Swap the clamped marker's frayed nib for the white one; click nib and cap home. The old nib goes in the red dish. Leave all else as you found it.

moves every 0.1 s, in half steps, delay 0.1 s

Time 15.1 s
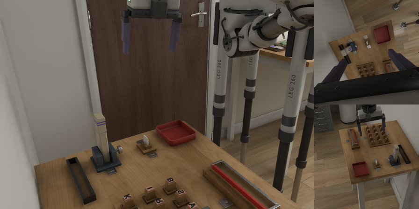C525 R495540416488599505592509539110e586514409

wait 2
B499500500
B498500500
B497500500
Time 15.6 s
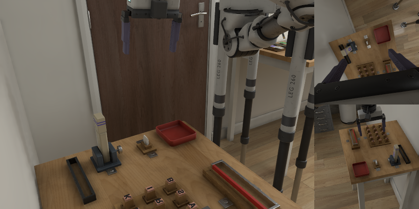C525 R495540416488599505592509539110e586514409

B496500500
B495500500
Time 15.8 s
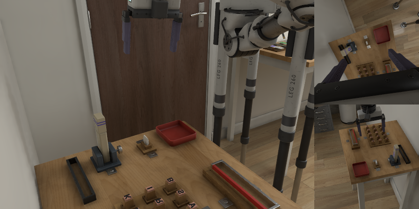C525 R496539417488599505592509539110e587514409

B494500500
B493500500
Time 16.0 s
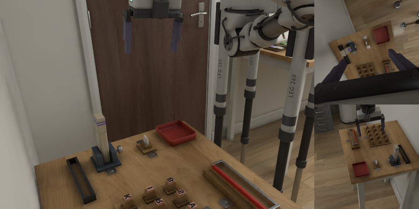C525 R496540417488599505592509539110e587514410

B492500500
B492500500
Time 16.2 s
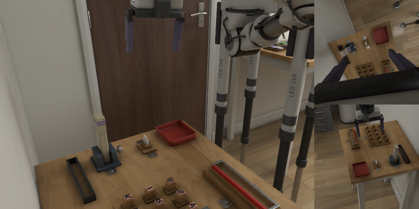C525 R497540418488599505592509539110e588514411

B491500500
B491500500
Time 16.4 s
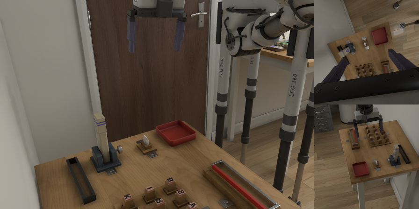C525 R499539420488599505592509539110e590514412

B490500500
B489500500
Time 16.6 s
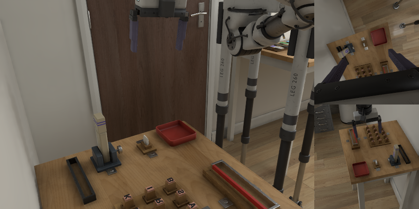C525 R500540421488599505592509539110e591514413

B489500500
B489500500
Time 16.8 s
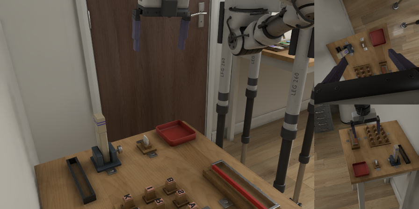C525 R501540422488599505592509539110e592514415

B489500500
B488500500
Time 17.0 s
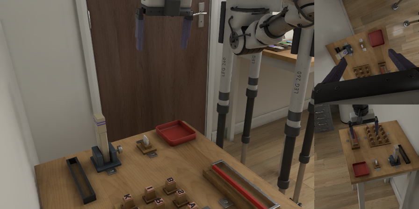C525 R503539424488599505592509539110e594514416

B488500500
B488500500
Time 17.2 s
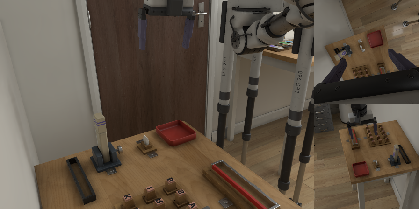C525 R505540426488599505592509539110e596514418

B489500500
B489500500
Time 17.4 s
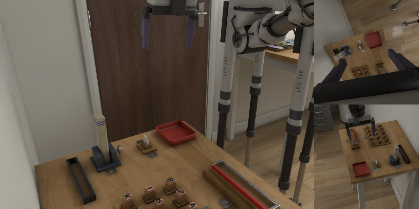C525 R506539427488599505592509539110e597514420

B489500500
B489500500
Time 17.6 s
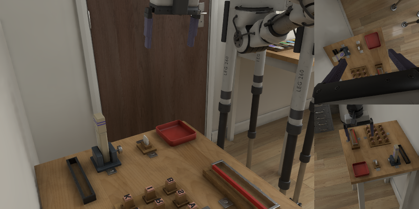C525 R508540429488599505592509539110e599514421

B490500501
B491500501
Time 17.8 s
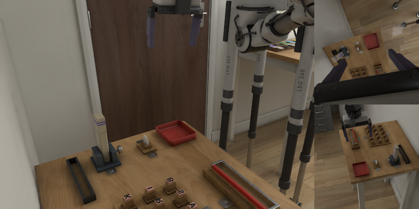C525 R510539430488599505592509539110e601514423

B492500500
B492500499
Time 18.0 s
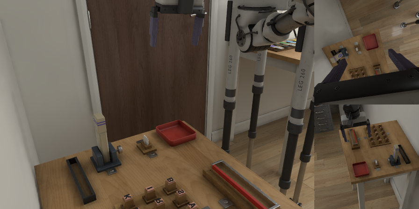C525 R511539431488599505591509539110e602514424

B493500500
B494500500
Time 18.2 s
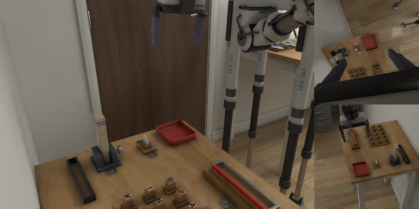C525 R512540433488599505592509539110e603514425

B495500500
B496500500
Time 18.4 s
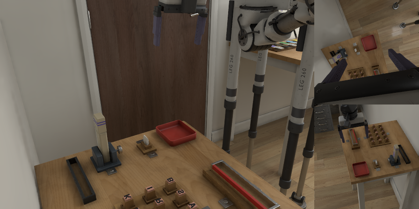C525 R513539434488599505591509539110e604514426

B496500500
hold
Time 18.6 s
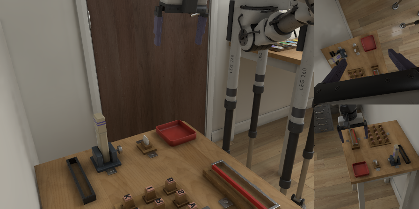C525 R514540434488599505592509539110e605514427

hold
hold
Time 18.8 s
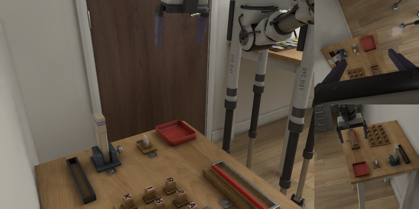C525 R514539435488599505592509539110e605514427

hold
hold
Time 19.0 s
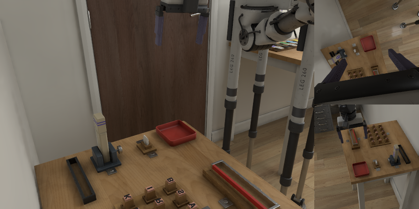C525 R514540435488599505592509539110e605514427

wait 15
R494504497502494503460
R486510492504486507460
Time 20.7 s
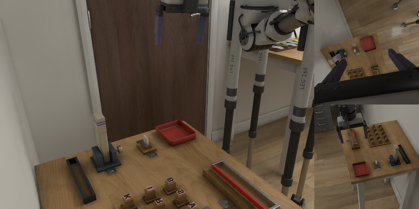C525 R514539435488599505592509539110e605514427

R477516483506478510460
R470520480506472515500
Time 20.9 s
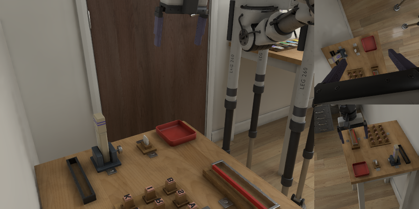C525 R513540434486599506590510543110e605515427

R464522476508468518464
R464522476509466520500
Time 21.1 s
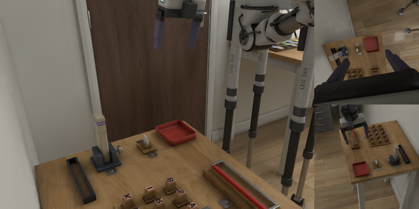C525 R510542432481598506585513552087e606516426

R464522476509466520500
R464522476508466518500
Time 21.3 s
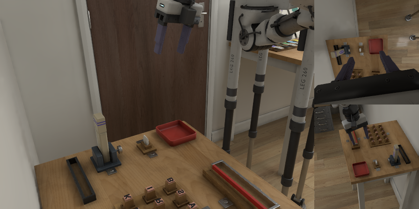C525 R506545430474596507577517562066e607519425

R463522475508466518500
R465522474508466518500
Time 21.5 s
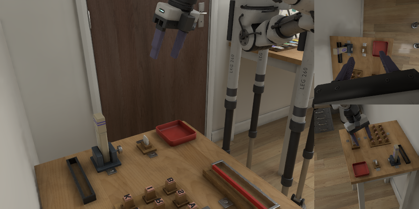C525 R503547427467594506568519571066e608521425

R465522474509466520500
R465522474509466520500
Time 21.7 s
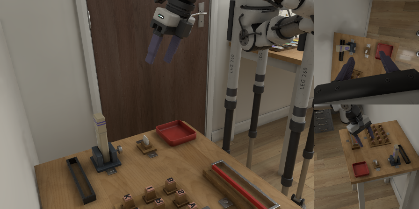C525 R499549425460592504557521579066e608523424

R465522474508466518500
R465522474508466518500
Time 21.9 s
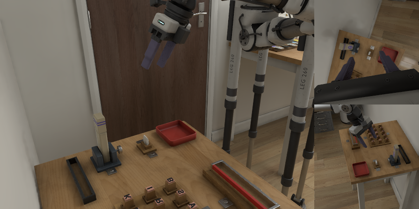C525 R495551422454589502546522586066e609524424

R467522473508466518500
R467520473508466518500
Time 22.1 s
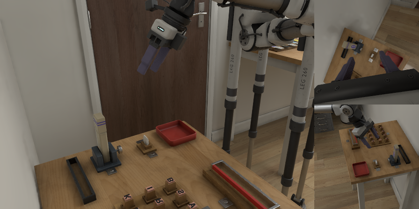C525 R491554419448586498534522592066e609526423

R467520473508466518500
R466520476509466520500
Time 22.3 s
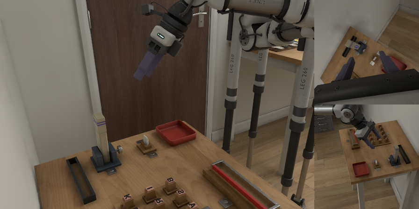C525 R488556416444582494521521596066e610527423

R468522475509466520500
R468522472508466518500
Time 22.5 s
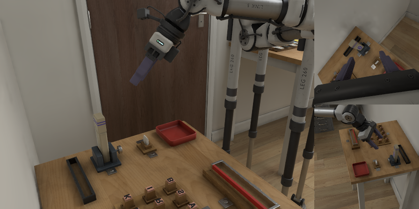C525 R484558414439579490508519598066e609528423

R467522473508466518500
R467522473508466518500
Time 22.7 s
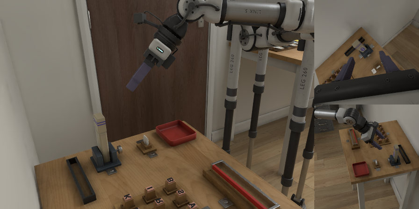C525 R481560411436575484495516599066e609528422

R468522475508466518500
R469522474508466518500
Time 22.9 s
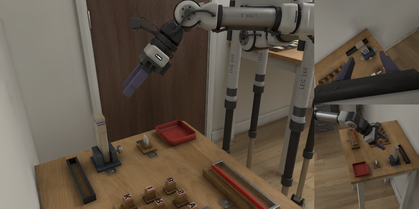C525 R478563408433571478482512598066e607529422

R471520473508468518500
R473520476507470517500
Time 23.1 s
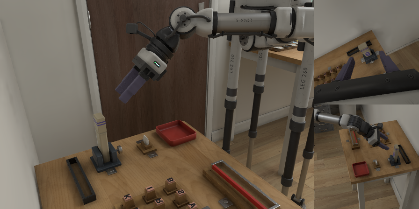C525 R474565405432568472469508595066e605530421

R479514482505478513500
R486510487505484509500
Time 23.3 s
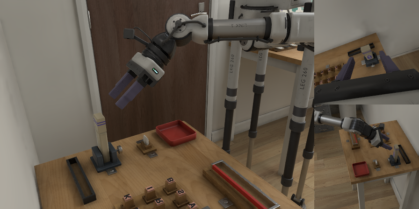C525 R472567403431564467459503591066e603532420

R493504492
hold
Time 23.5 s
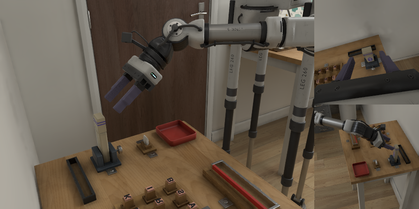C525 R470568401431562464454500589066e601533420

hold
R491512496500500500482
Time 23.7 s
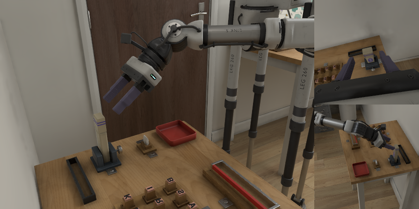C525 R470568401431562463453500588066e601534420

R479526491500498500500
R467538486e467516493
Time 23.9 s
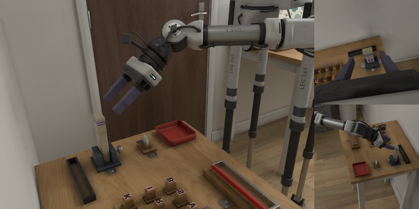C525 R469569401431562463452500588066e600534420

R464540485497498499500
R470534487497498499500
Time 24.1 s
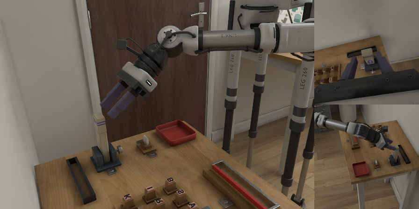C525 R466572399431562462452500588048e597536419

R476528490500498500500
R487516493
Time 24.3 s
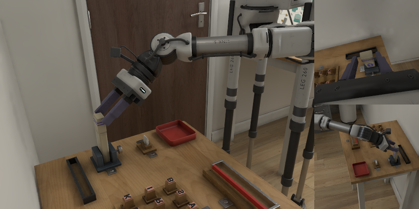C525 R463576398432562461451501587048e593538418

hold
hold
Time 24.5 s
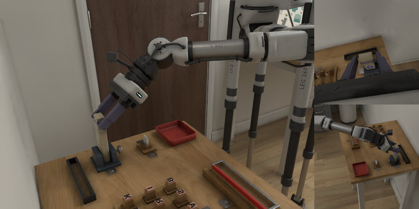C525 R461578397432562462451500587048e591539418

R500498500500500500460
R500500500500500500460
R500500500500500500460
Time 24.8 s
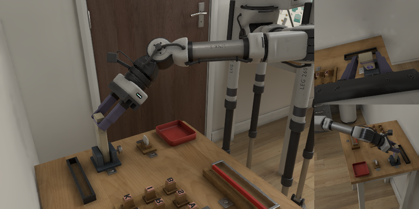C525 R461578397432562461451500587048e592539418

hold
R500500500500500500464
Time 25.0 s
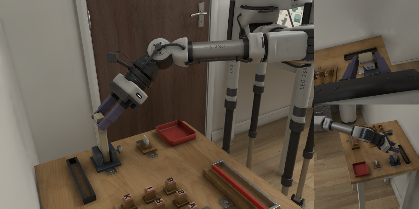C525 R461578397432562461451500587036e592539418

hold
hold
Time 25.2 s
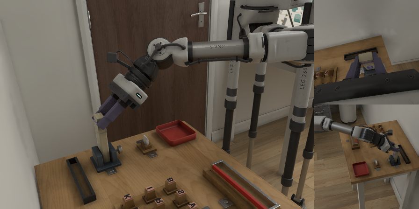C525 R461578397432562461451500587031e592539418

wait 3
R500490500
R500478500
R500458500
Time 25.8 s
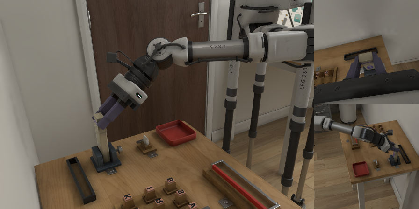C525 R461578397432562462451500587031e591539418

R502446499
R499452498500498500500
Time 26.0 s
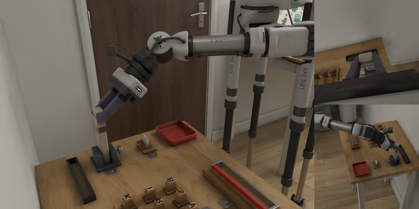C525 R461573397432562462451500587031e592537418

R499462498
R498476501
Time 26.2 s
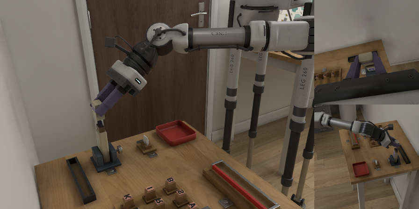C525 R461568397432562461450500587031e592535419

hold
hold
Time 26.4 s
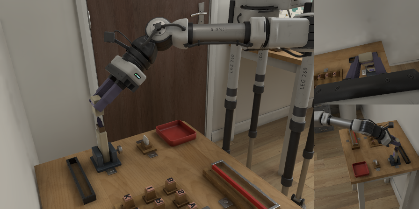C525 R461566397432562461450500587031e591533419

hold
R511492496
R527490492
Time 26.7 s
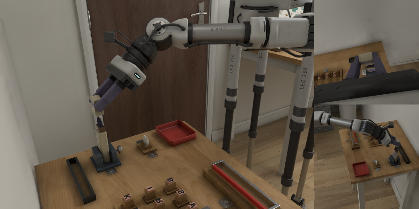C525 R461566397432562461450500587031e591533419

R554510482
R575538474e574514505
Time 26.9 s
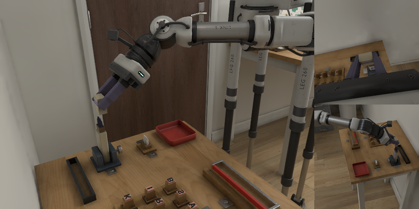C525 R464565396432562461450500587031e594533419

R582560470e584530506
R575568474e570538507
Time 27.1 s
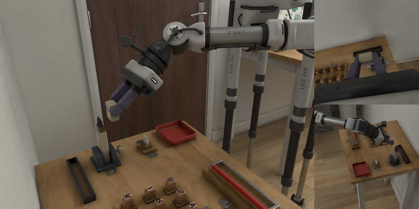C525 R473570393432562461450500587031e601534420

R557576482e553546505
R539578488e536544503
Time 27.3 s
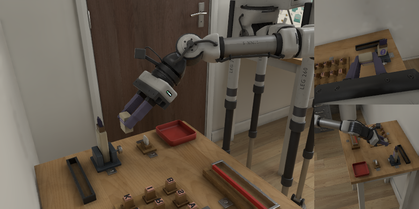C525 R480577390432562461450500587031e608538420

R521574493
R511572496
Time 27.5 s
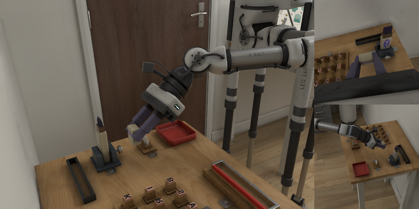C525 R483585389432562461450500587031e612543421

R504570500
R501566502
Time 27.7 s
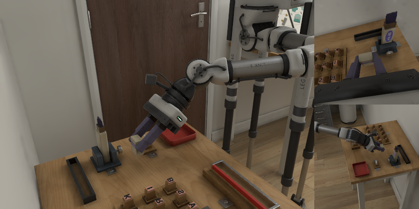C525 R484592389432562461450500587031e614547421

R499554503
R498542501e500526500
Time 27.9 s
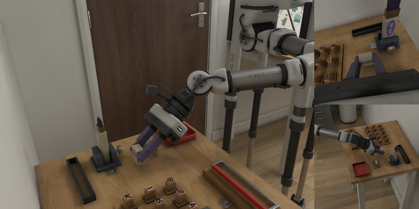C525 R484598389432562461450500587031e614552420

R500524500500502500500e500508500
hold
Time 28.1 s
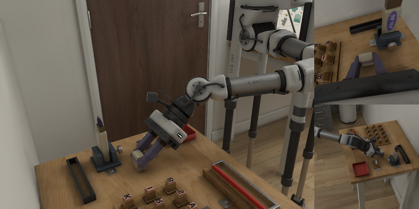C525 R484602389432562461450500587031e613556420

hold
hold
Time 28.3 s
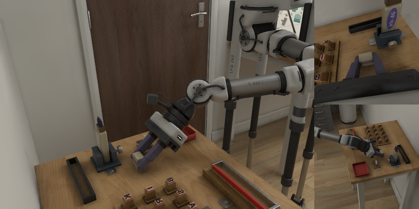C525 R484603389432562461451500587031e613556420

hold
R500500500500500500519
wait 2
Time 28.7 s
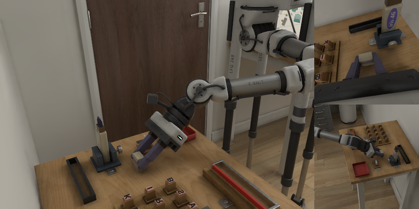C525 R484603389432562461451500587031e613555420

hold
hold
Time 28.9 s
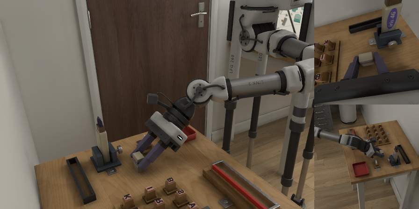C525 R484603389432562461451500587045e613556420

hold
R500490500
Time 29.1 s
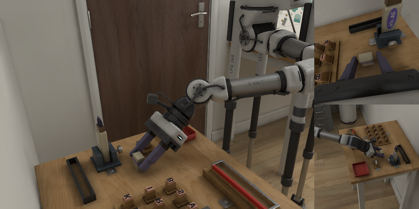C525 R484603389432562461451500587050e613556420

R500474500
R500450500
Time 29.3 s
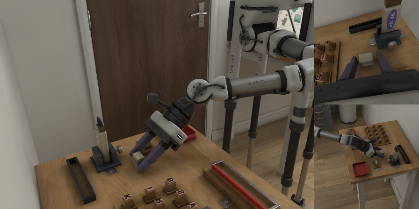C525 R484601389432562461451500587050e613555420

R500432500
R494420501500498500492
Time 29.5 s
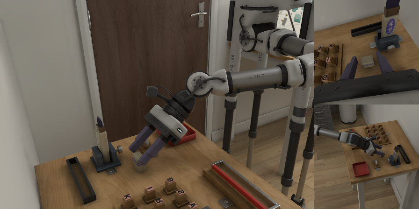C525 R484596389432562461451500587050e614552420

R484418504e484440500
R467420511
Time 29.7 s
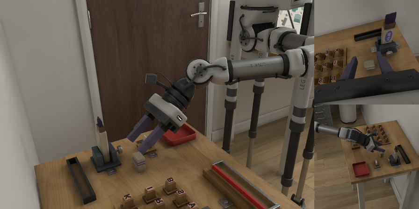C525 R483588389432562461450500587050e614548421

R448424517
R429434524
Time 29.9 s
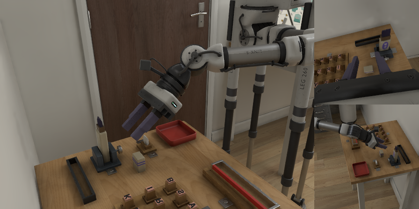C525 R480580391432562461450500587042e611541420

R417442528
R423466527
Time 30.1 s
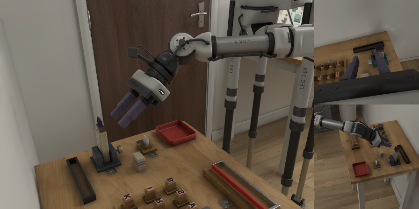C525 R472573393432562461450500587042e604538420

R441500521
R464528513
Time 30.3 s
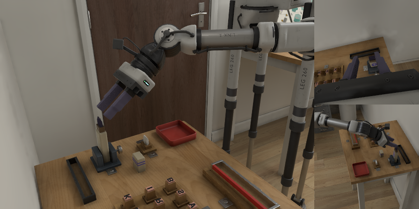C525 R464570396432562461450500587042e596535419

R485536506
R497528499
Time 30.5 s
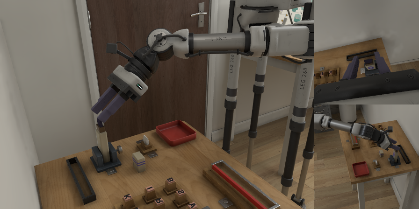C525 R461574397432562461450500587042e592537418

R500516500
hold
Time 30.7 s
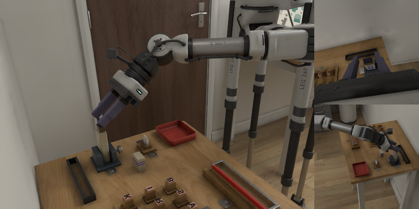C525 R461576397432562461450500587042e592539418

hold
hold
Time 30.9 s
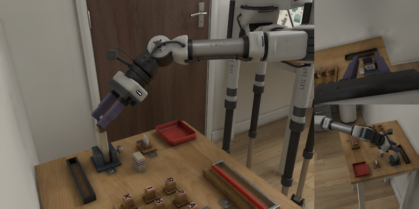C525 R461577397432562461450500587042e592539418

R500498500500500500460
R500498500500500500460
R500500500500500500460
hold
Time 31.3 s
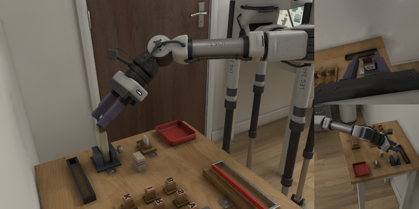C525 R461576397432562461450500587042e592539418

R500500500500500500472
R500500500e503494501
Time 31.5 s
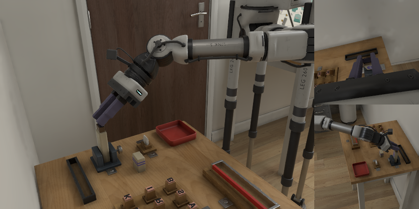C525 R461576397432562461450500587020e592539418

Re503494501
hold
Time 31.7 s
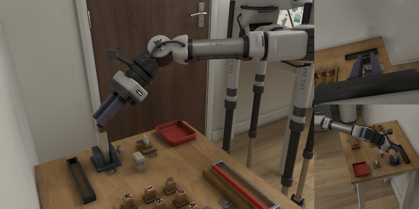C525 R461576397432562461450500587020e592539418

hold
hold
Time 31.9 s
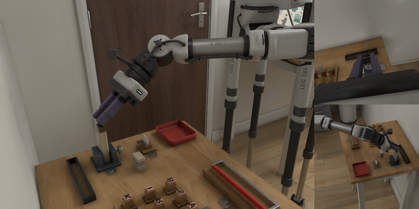C525 R461576397432562461450500587020e592538418

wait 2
R500496500
R500490500
R500480500
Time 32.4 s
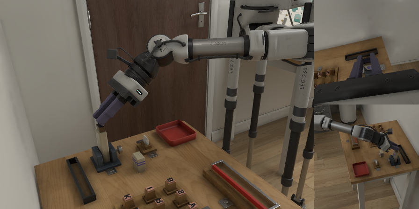C525 R461576397432562461450500587020e592538418

R500474500
R500472500
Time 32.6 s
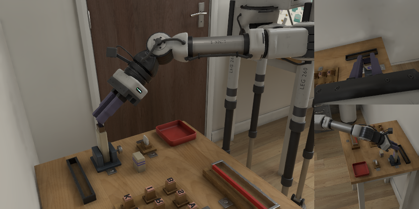C525 R461574397432562461450500587020e592537418

R500476500
R500484500
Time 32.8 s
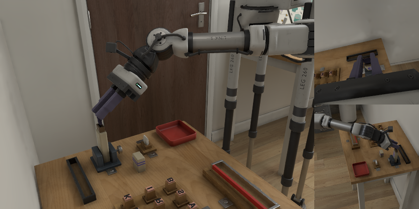C525 R461572397432562461450500587020e592536419

hold
hold
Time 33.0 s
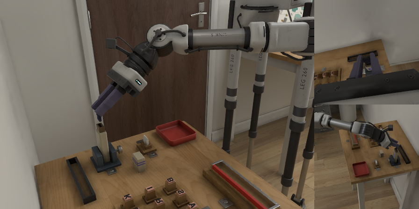C525 R461570397432562461450500587020e592535419

hold
R514506508
R531514519502502499500
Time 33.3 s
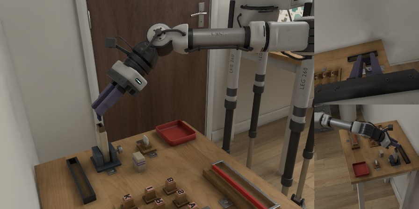C525 R461570397432562461450500587020e592535419

R555522533501500497500
R570530544503500496500e561498507
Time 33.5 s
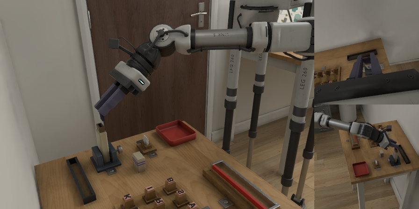C525 R464571399432562461450500587020e594535419

R579534552503500496500
R583536555504502495500
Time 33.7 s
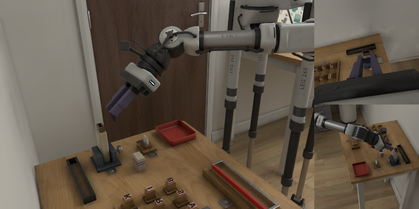C525 R471574403433563461450500587020e601536419

R584538556504500495500
R586538555503500494500
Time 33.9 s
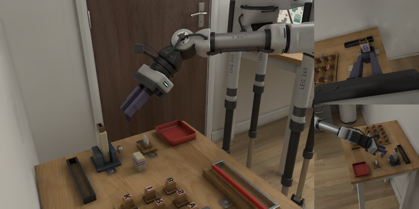C525 R479577409433564462451500587020e608536421

R587538557e573506524
R586536555503500496500
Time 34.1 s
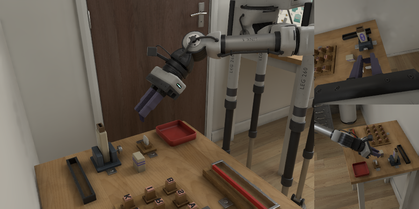C525 R488581414435566462450500587020e615538422

R581534551504500495500
R572532547
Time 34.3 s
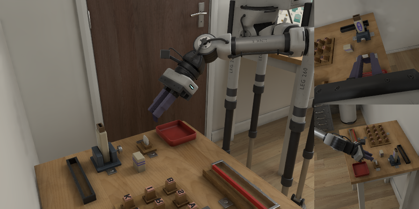C525 R496584420435566463450500587020e623539425

R554524536503500496500
R536516524
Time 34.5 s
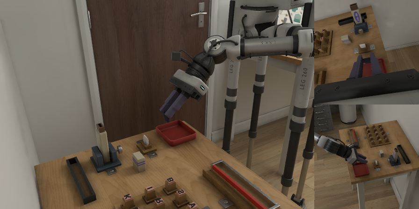C525 R504588424436568463450500587020e630540428

R517508511
hold
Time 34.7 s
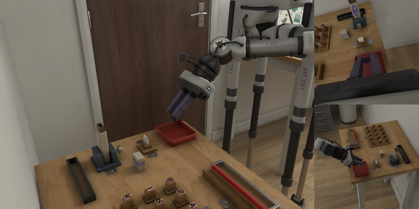C525 R508589427437568464450500587020e633541429

hold
hold
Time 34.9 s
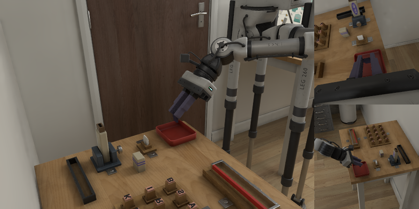C525 R509590427437568464450500587020e634541430

R500514500e499502498
R499528498
R496538497
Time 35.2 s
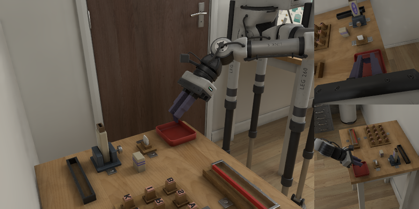C525 R509590427437568464450500587020e634541430

R496542497
R498538497
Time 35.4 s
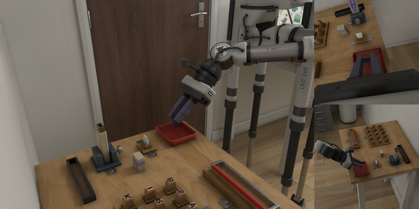C525 R509594427437568464450500587020e634544429

R499530498
R500516500
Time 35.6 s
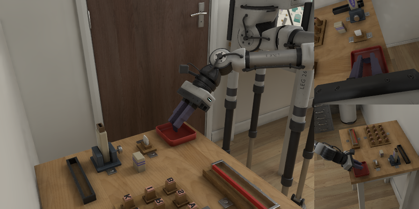C525 R508598427437568464450500587020e633548429

R500506500
hold
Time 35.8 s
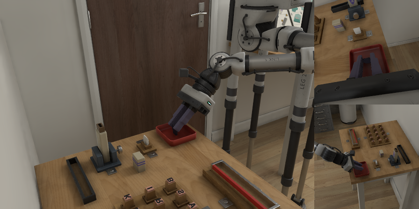C525 R508600427437568464450500587020e633550429

hold
R500500500500502500516
hold
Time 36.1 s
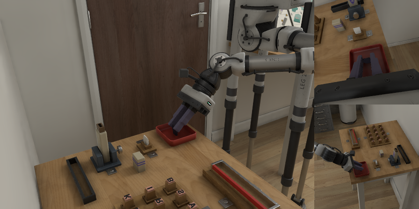C525 R508601427437568464450500587020e633550429

hold
hold
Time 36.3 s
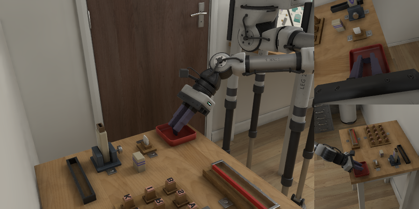C525 R508601427437568464451500587020e633549429

hold
hold
hold
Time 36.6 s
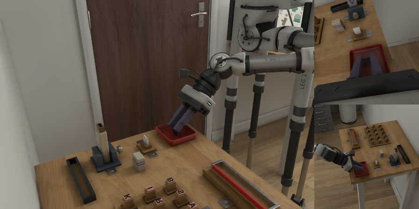C525 R508601427437568464451500587022e633549429

hold
R500490500
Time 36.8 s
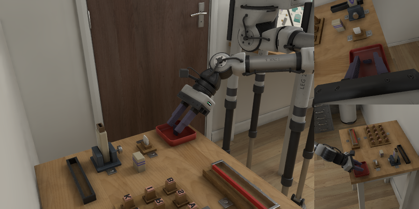C525 R508601427437568464451500587036e633549429

R500470500e497470502
R491454491500498500510
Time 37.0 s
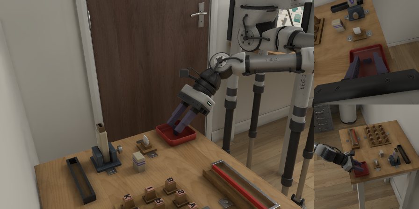C525 R508600427437568464451500587036e633549429

R474448478499498503500
R451464461497500504500
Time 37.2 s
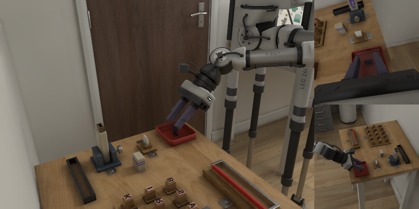C525 R508595426437568464451500587036e633545429

R431486447497500506500e449502474
R433504446497500506500
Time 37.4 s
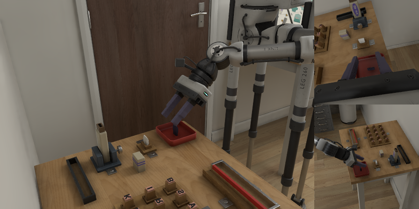C525 R503591423436567463450500587046e629543427

R449508457496500505500
R470504475497500504500
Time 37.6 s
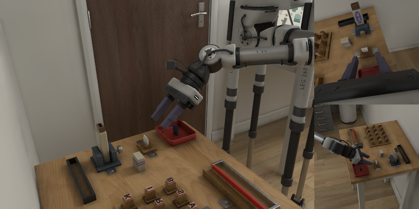C525 R496591417434566463450500587046e624544424

hold
hold
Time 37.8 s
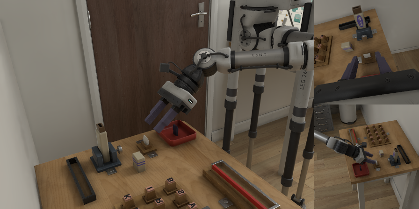C525 R493592414434565462450500587046e621546423

R500500500
hold
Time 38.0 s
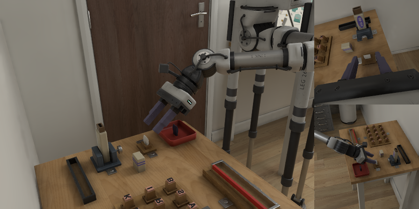C525 R492592414433564462450500587046e621546423

hold
R490516494498500501488
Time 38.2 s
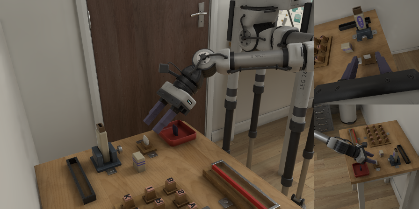C525 R492592414433564462450500587046e620546423

R480532488
R476540486500502500500
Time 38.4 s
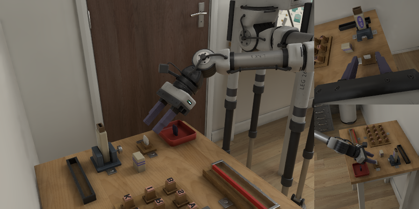C525 R492593414433564462450500587046e620547423

R479532487
R487520493
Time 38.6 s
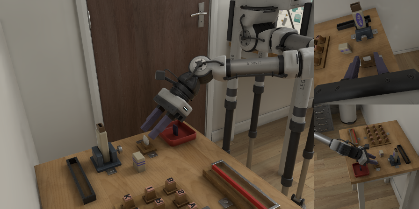C525 R489597412433564462451500587034e617550422

Re492498498
hold
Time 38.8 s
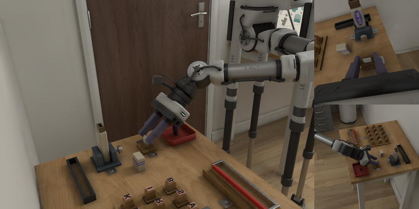C525 R487599411433564462451500587034e616552421

R502498499500500500479
hold
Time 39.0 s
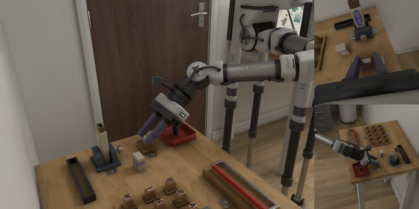C525 R487599411433564462451500587034e616551421

hold
hold
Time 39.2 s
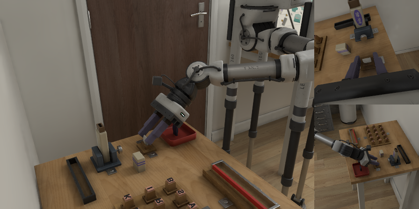C525 R487599411433564462451500587034e616551421

hold
hold
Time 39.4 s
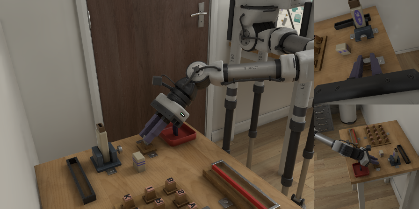C525 R487599411433564462451500587017e616551421

hold
hold
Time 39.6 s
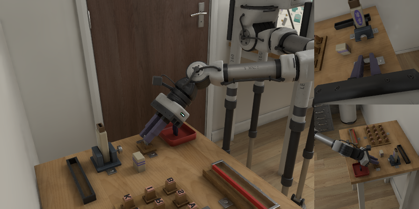C525 R487599411433564462451500587016e616551421

hold
R500486500
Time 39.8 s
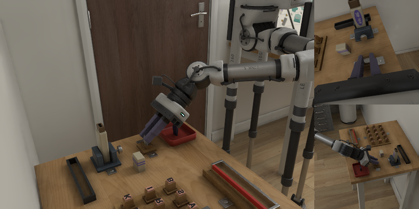C525 R487599411433564462451500587016e616551421

R500470500
R500458500
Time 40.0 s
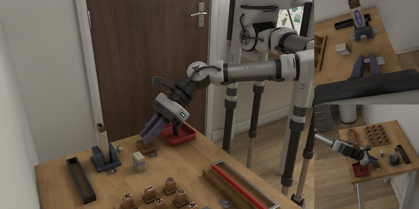C525 R487599411433564462451500587016e616550421

R499454498
R492448493
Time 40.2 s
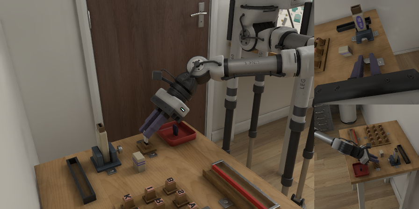C525 R487594411433564462451500587016e616548421

R480444488
R458442478
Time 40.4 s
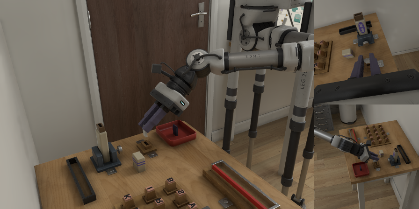C525 R487589411433564462451500587016e616544421

R438442466e438460491
R424442458498498501500e426460491
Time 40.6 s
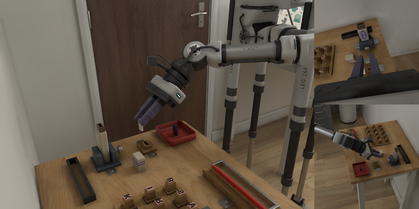C525 R484583409433564463451500587016e613541421

R420444455
R424450458
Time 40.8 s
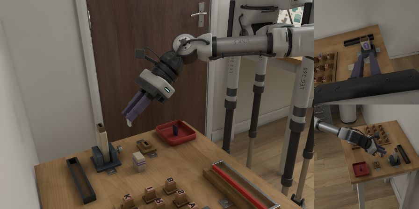C525 R476578405433564462451500587016e605536420

R431460463
R451484474
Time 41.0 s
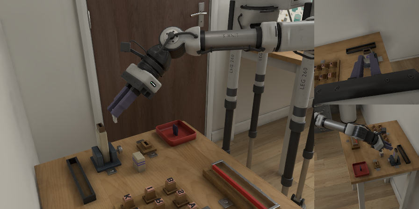C525 R468572401433564462451500587016e598534419

R474506487
R493514495
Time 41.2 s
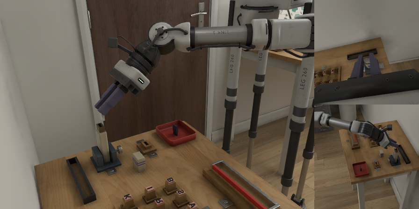C525 R462570398433564462451500587016e592534419

hold
R500502500
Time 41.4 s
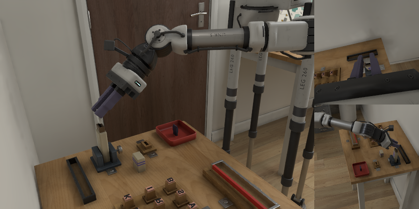C525 R461571397433564462450500587018e591535419

hold
hold
R501502502499500498500
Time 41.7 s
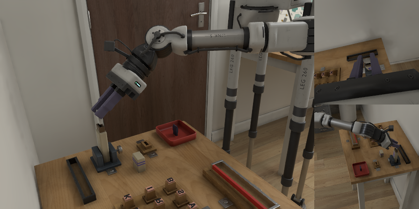C525 R461572397433564462450500587019e591535419

R501506502496500497500
R499510503496500497504
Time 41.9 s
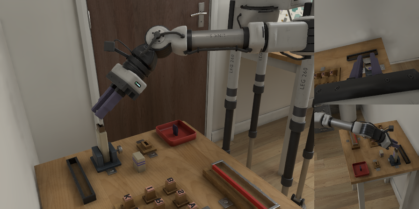C525 R461572397433564462450501587020e591535419

R501512502
R500512500
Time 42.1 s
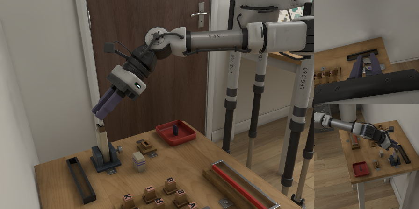C525 R461573398434564461450502587020e591535419

R502510499
R500512500
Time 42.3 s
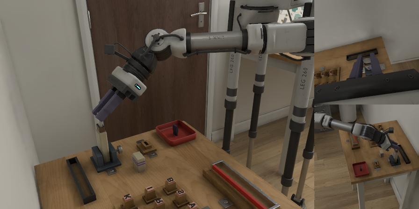C525 R461574398434564461450502587020e591535419

R500516500
R500514500
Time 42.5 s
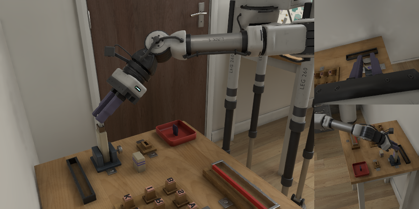C525 R461575397434564461450502587020e591536419

R500512500
R501514502
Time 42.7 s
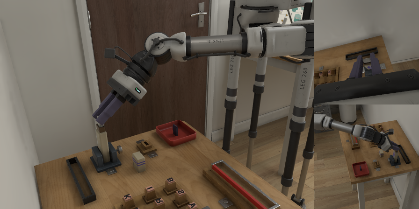C525 R461576397434564460450502587020e590537418

R500518500
R500524500
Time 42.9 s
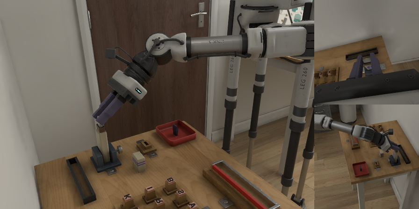C525 R461576397433563460450502587020e591537418

R500528500
R499502498500500500500
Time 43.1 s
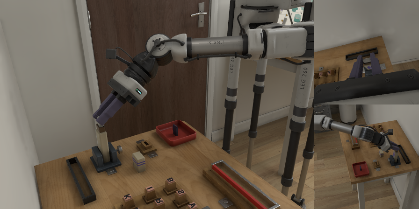C525 R461576397433562460451502587020e591538418

R500504500501500497500
hold
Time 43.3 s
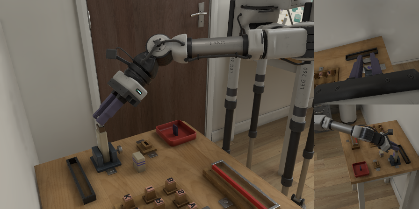C525 R461576397433562460450502587020e591538418

hold
hold
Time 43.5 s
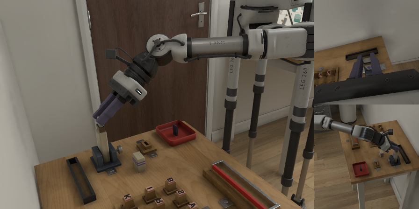C525 R461576397433563460451502587020e591538418

hold
R501502502501500497500
hold
R501500502
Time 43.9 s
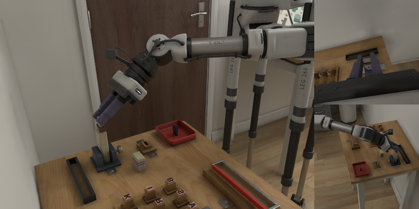C525 R461576397433563460450502587020e591538418

hold
hold
R501500502499502498520
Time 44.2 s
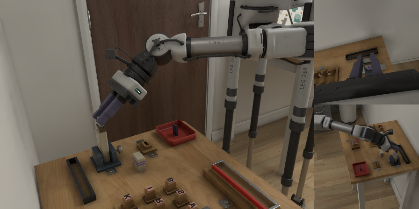C525 R461576397434563460450502587020e591537418

hold
hold
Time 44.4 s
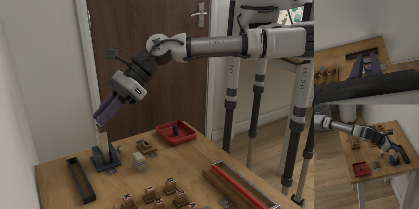C525 R461576397433563460450502587021e591537418

hold
hold
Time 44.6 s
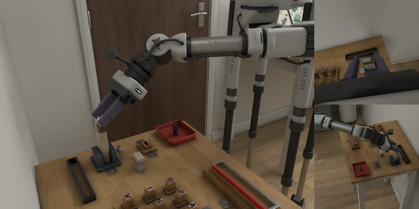C525 R461576398434563461451502587040e591537418

hold
R500490500
R500472500
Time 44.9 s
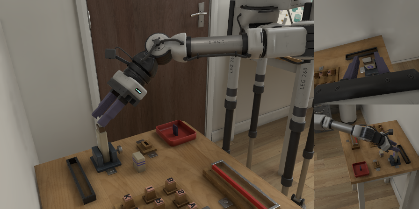C525 R461576397434564461451503587040e591537418

R512462498500500500518
R537468493
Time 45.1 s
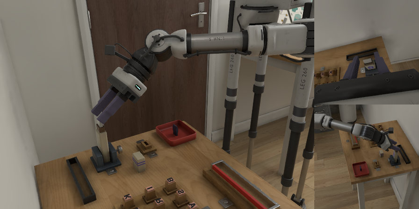C525 R461573398434564461451503587040e591536419

R564496487
R583528484501500502500
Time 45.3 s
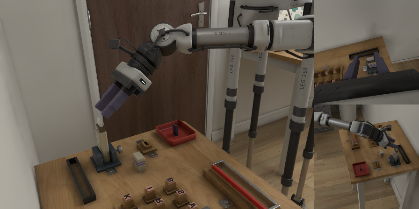C525 R466570397434564461451503587040e594534419

R588552485
R588562485502500503500
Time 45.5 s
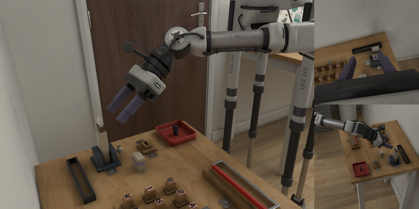C525 R475574395433563461451502587058e602535420

R574568489e574538514
R555576492
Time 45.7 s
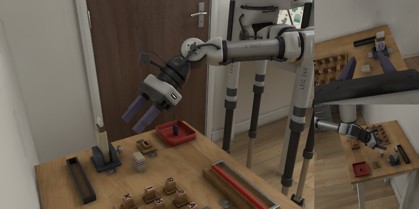C525 R483580393433563461451501587058e611540421

R530572497
R513556499
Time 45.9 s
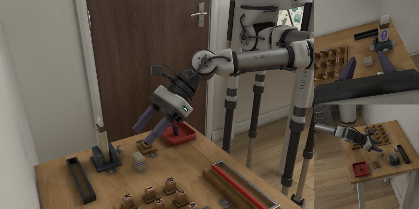C525 R488588393432563461451501587058e617544422

R504534500
R502516499502500499500
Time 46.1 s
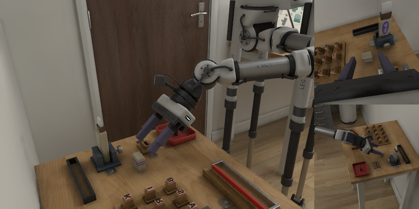C525 R489593393432563461451501587058e619548422

hold
hold
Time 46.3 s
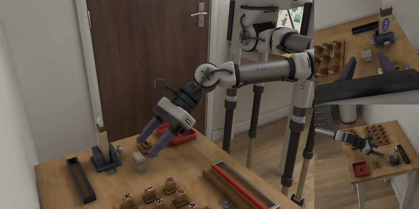C525 R489594392433563461451501587058e619550422

hold
R494510497500500500488
R487522493
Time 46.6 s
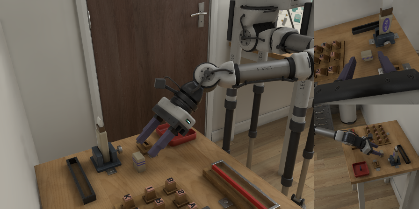C525 R489594392433563461451501587058e619549422

R479532491500502500500
R477534488
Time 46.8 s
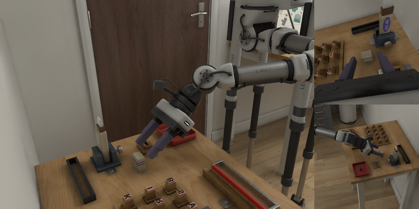C525 R488596392433563461451501587048e617551422

R480530488
R486524492e486514496
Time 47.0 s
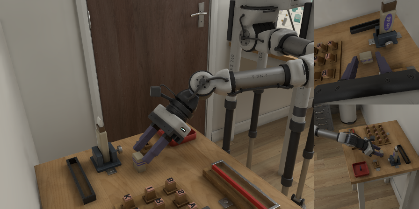C525 R486599391432563462451501587046e615553421

R494512497e492502498
hold
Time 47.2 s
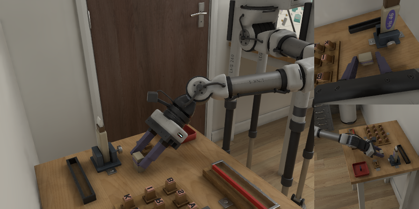C525 R484602390432563462452501587046e613555420

R500500500
R500500500500500500460
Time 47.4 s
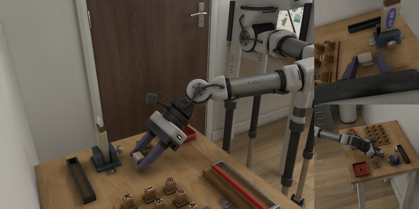C525 R484603390432563462452501587046e613555420

R500500500500500500460
R500500500500500500460
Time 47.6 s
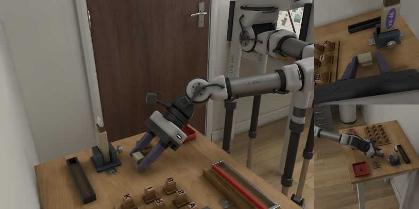C525 R484603390432563462452501587046e613555420

R500500500500500500460
R500500500500500500490
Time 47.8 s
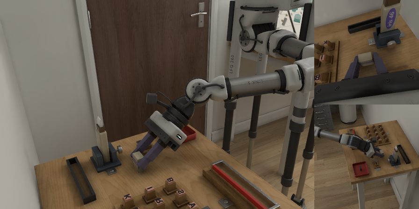C525 R484603390432563462452501587032e613555420

R500500500500500500490
R500500500500500500490
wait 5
R500482500
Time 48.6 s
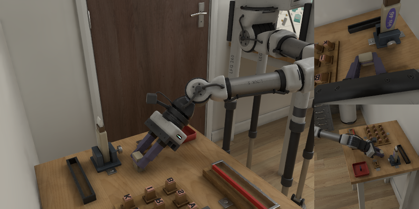C525 R484603390432563462452501587031e613555420

R500462500
R500438500
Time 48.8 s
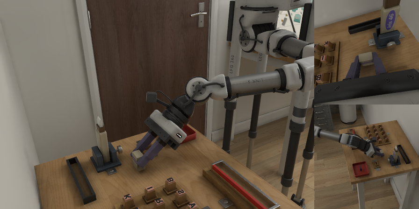C525 R484600390432563462452501587031e613554420

R498426501
R494418501e497444502
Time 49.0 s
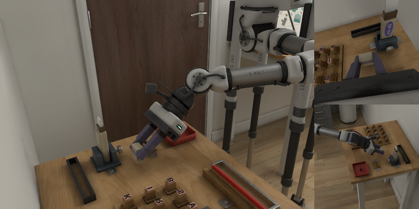C525 R484594390432563462452501587031e613551420

R486416503e489444501
R471416509e472444499
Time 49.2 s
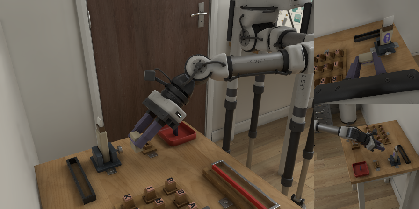C525 R483585390432563462452501588031e613545421

R456420515500498500500
R437426519
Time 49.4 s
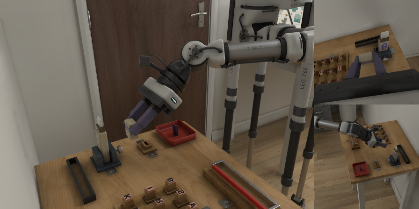C525 R480577391432563462452501588031e611540421

R426436523
R422454525
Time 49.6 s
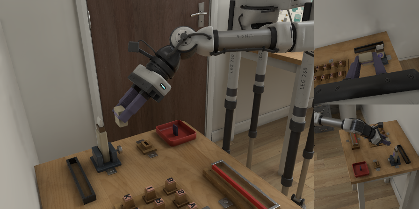C525 R473570393433563462451501587031e605535420

R429474524
R452502517
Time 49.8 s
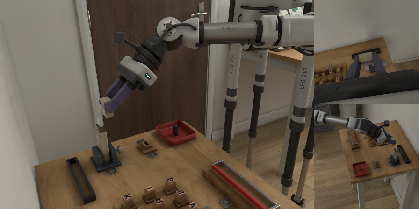C525 R465566396433563462451500587031e597532420

R479522507
R496522500
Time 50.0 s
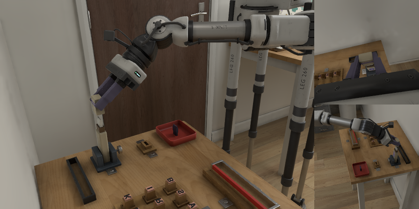C525 R461566397433563462451501587031e592532419

hold
hold
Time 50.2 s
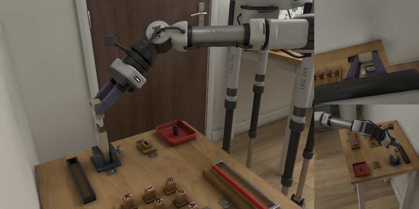C525 R461568397432563462451500587031e591534419

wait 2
R503512501498500501500
R501526502497502504500
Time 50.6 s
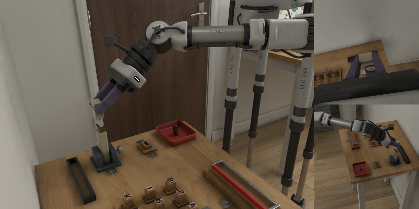C525 R461568397432563462451500587031e591534419

R500534500e505516497
R500532500
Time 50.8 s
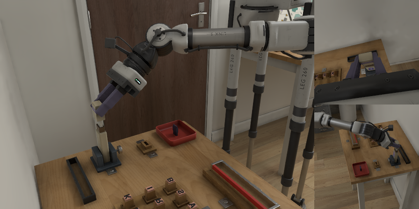C525 R461571398432562461451501587031e592535419

R502528499
R501526502
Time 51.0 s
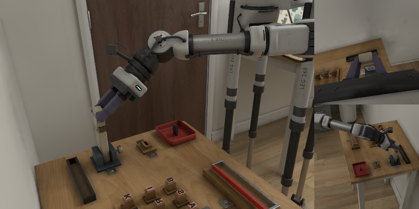C525 R461574397431561461452501588031e592536419

R500520500
hold
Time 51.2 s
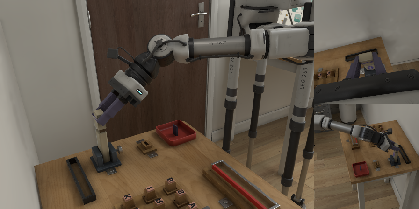C525 R461576397431561461452501587031e592538418

hold
hold
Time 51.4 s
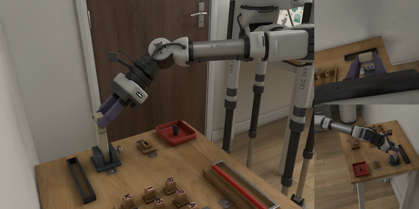C525 R461577397431561461452501587031e592539418

R500506500
R501514502
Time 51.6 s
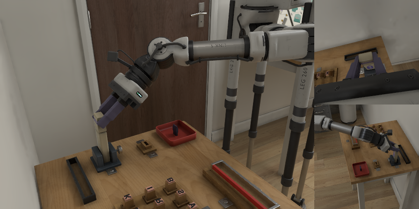C525 R461577397431561461452501587031e592539418

R501520502
R500526500
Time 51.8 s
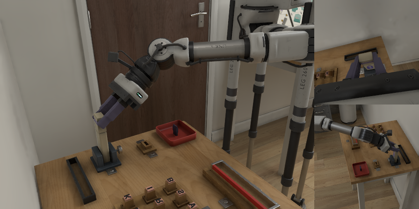C525 R461578397431560461452501587031e592539418

R500526500
R498524501
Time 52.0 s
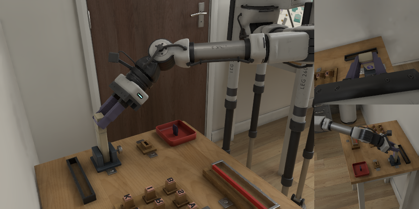C525 R461578397430560461452501588031e592540418

R498514501
R498502501
R498500501
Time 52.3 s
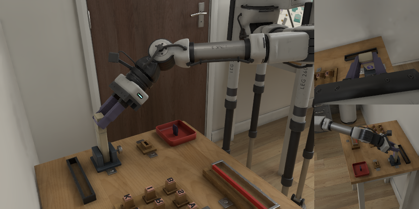C525 R461578397431560461452501587031e592540418

hold
hold
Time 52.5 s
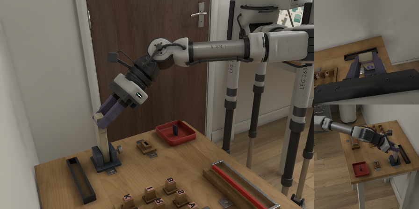C525 R461578397431562462452501587031e592539418

R499500503498500501525
hold
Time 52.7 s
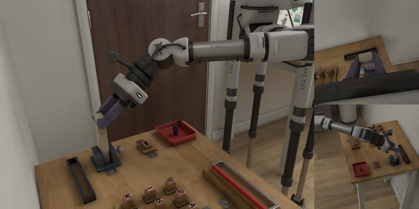C525 R461578397431562462452501588031e592539418

hold
hold
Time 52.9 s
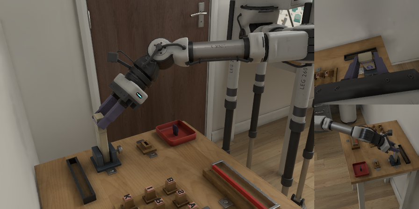C525 R461578398431562462452501588044e592539418

hold
hold
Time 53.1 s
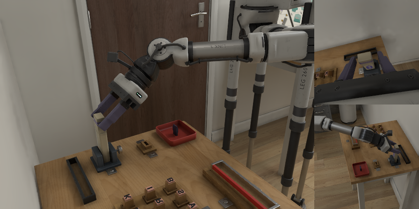C525 R461578398431561461452501588056e592539418

R506492503
R518480508
R532460517
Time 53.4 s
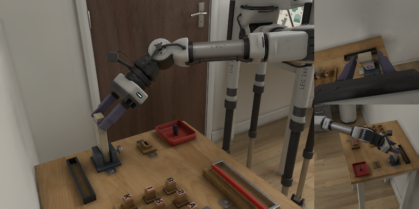C525 R461578398431561461452501588056e592539418

R547442522
R553428530e548448517
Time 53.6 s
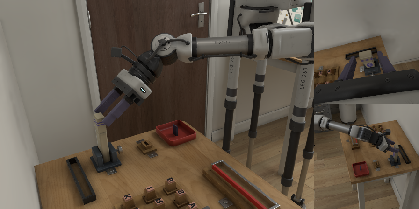C525 R464574399431561461452501587056e595537419

R555426529
R547438527502500499500
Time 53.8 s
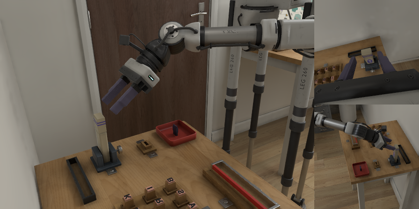C525 R470567402431561461452501587056e601532420

R535456517
R519476510
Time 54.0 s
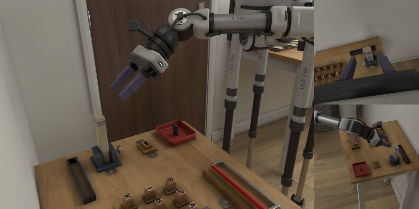C525 R475560405431561461452501587056e606528422

R507490505
hold
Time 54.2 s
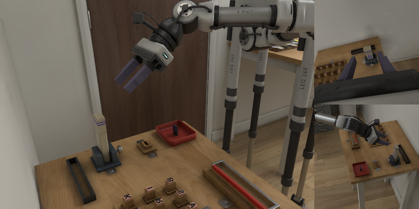C525 R477557406431562461452501588056e608526423

hold
hold
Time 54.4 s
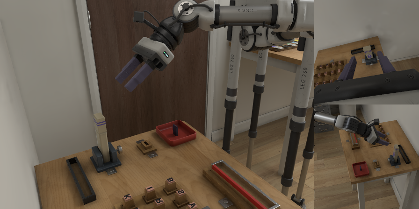C525 R477557407431562462452501588056e608526423

hold
hold
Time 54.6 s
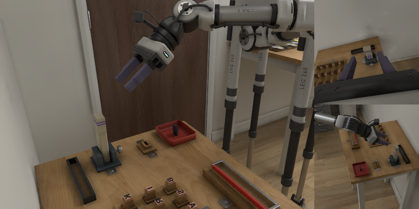C525 R477557407431562462452501588056e608526423

hold
hold
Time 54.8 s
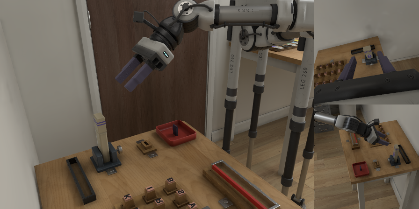C525 R477557407431562462452501588056e608526423

hold
hold
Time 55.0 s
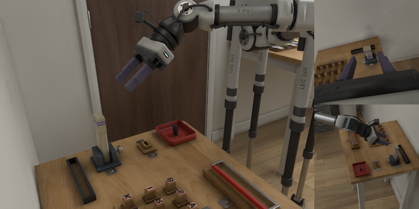C525 R477557407431562462452501588056e608526423

done
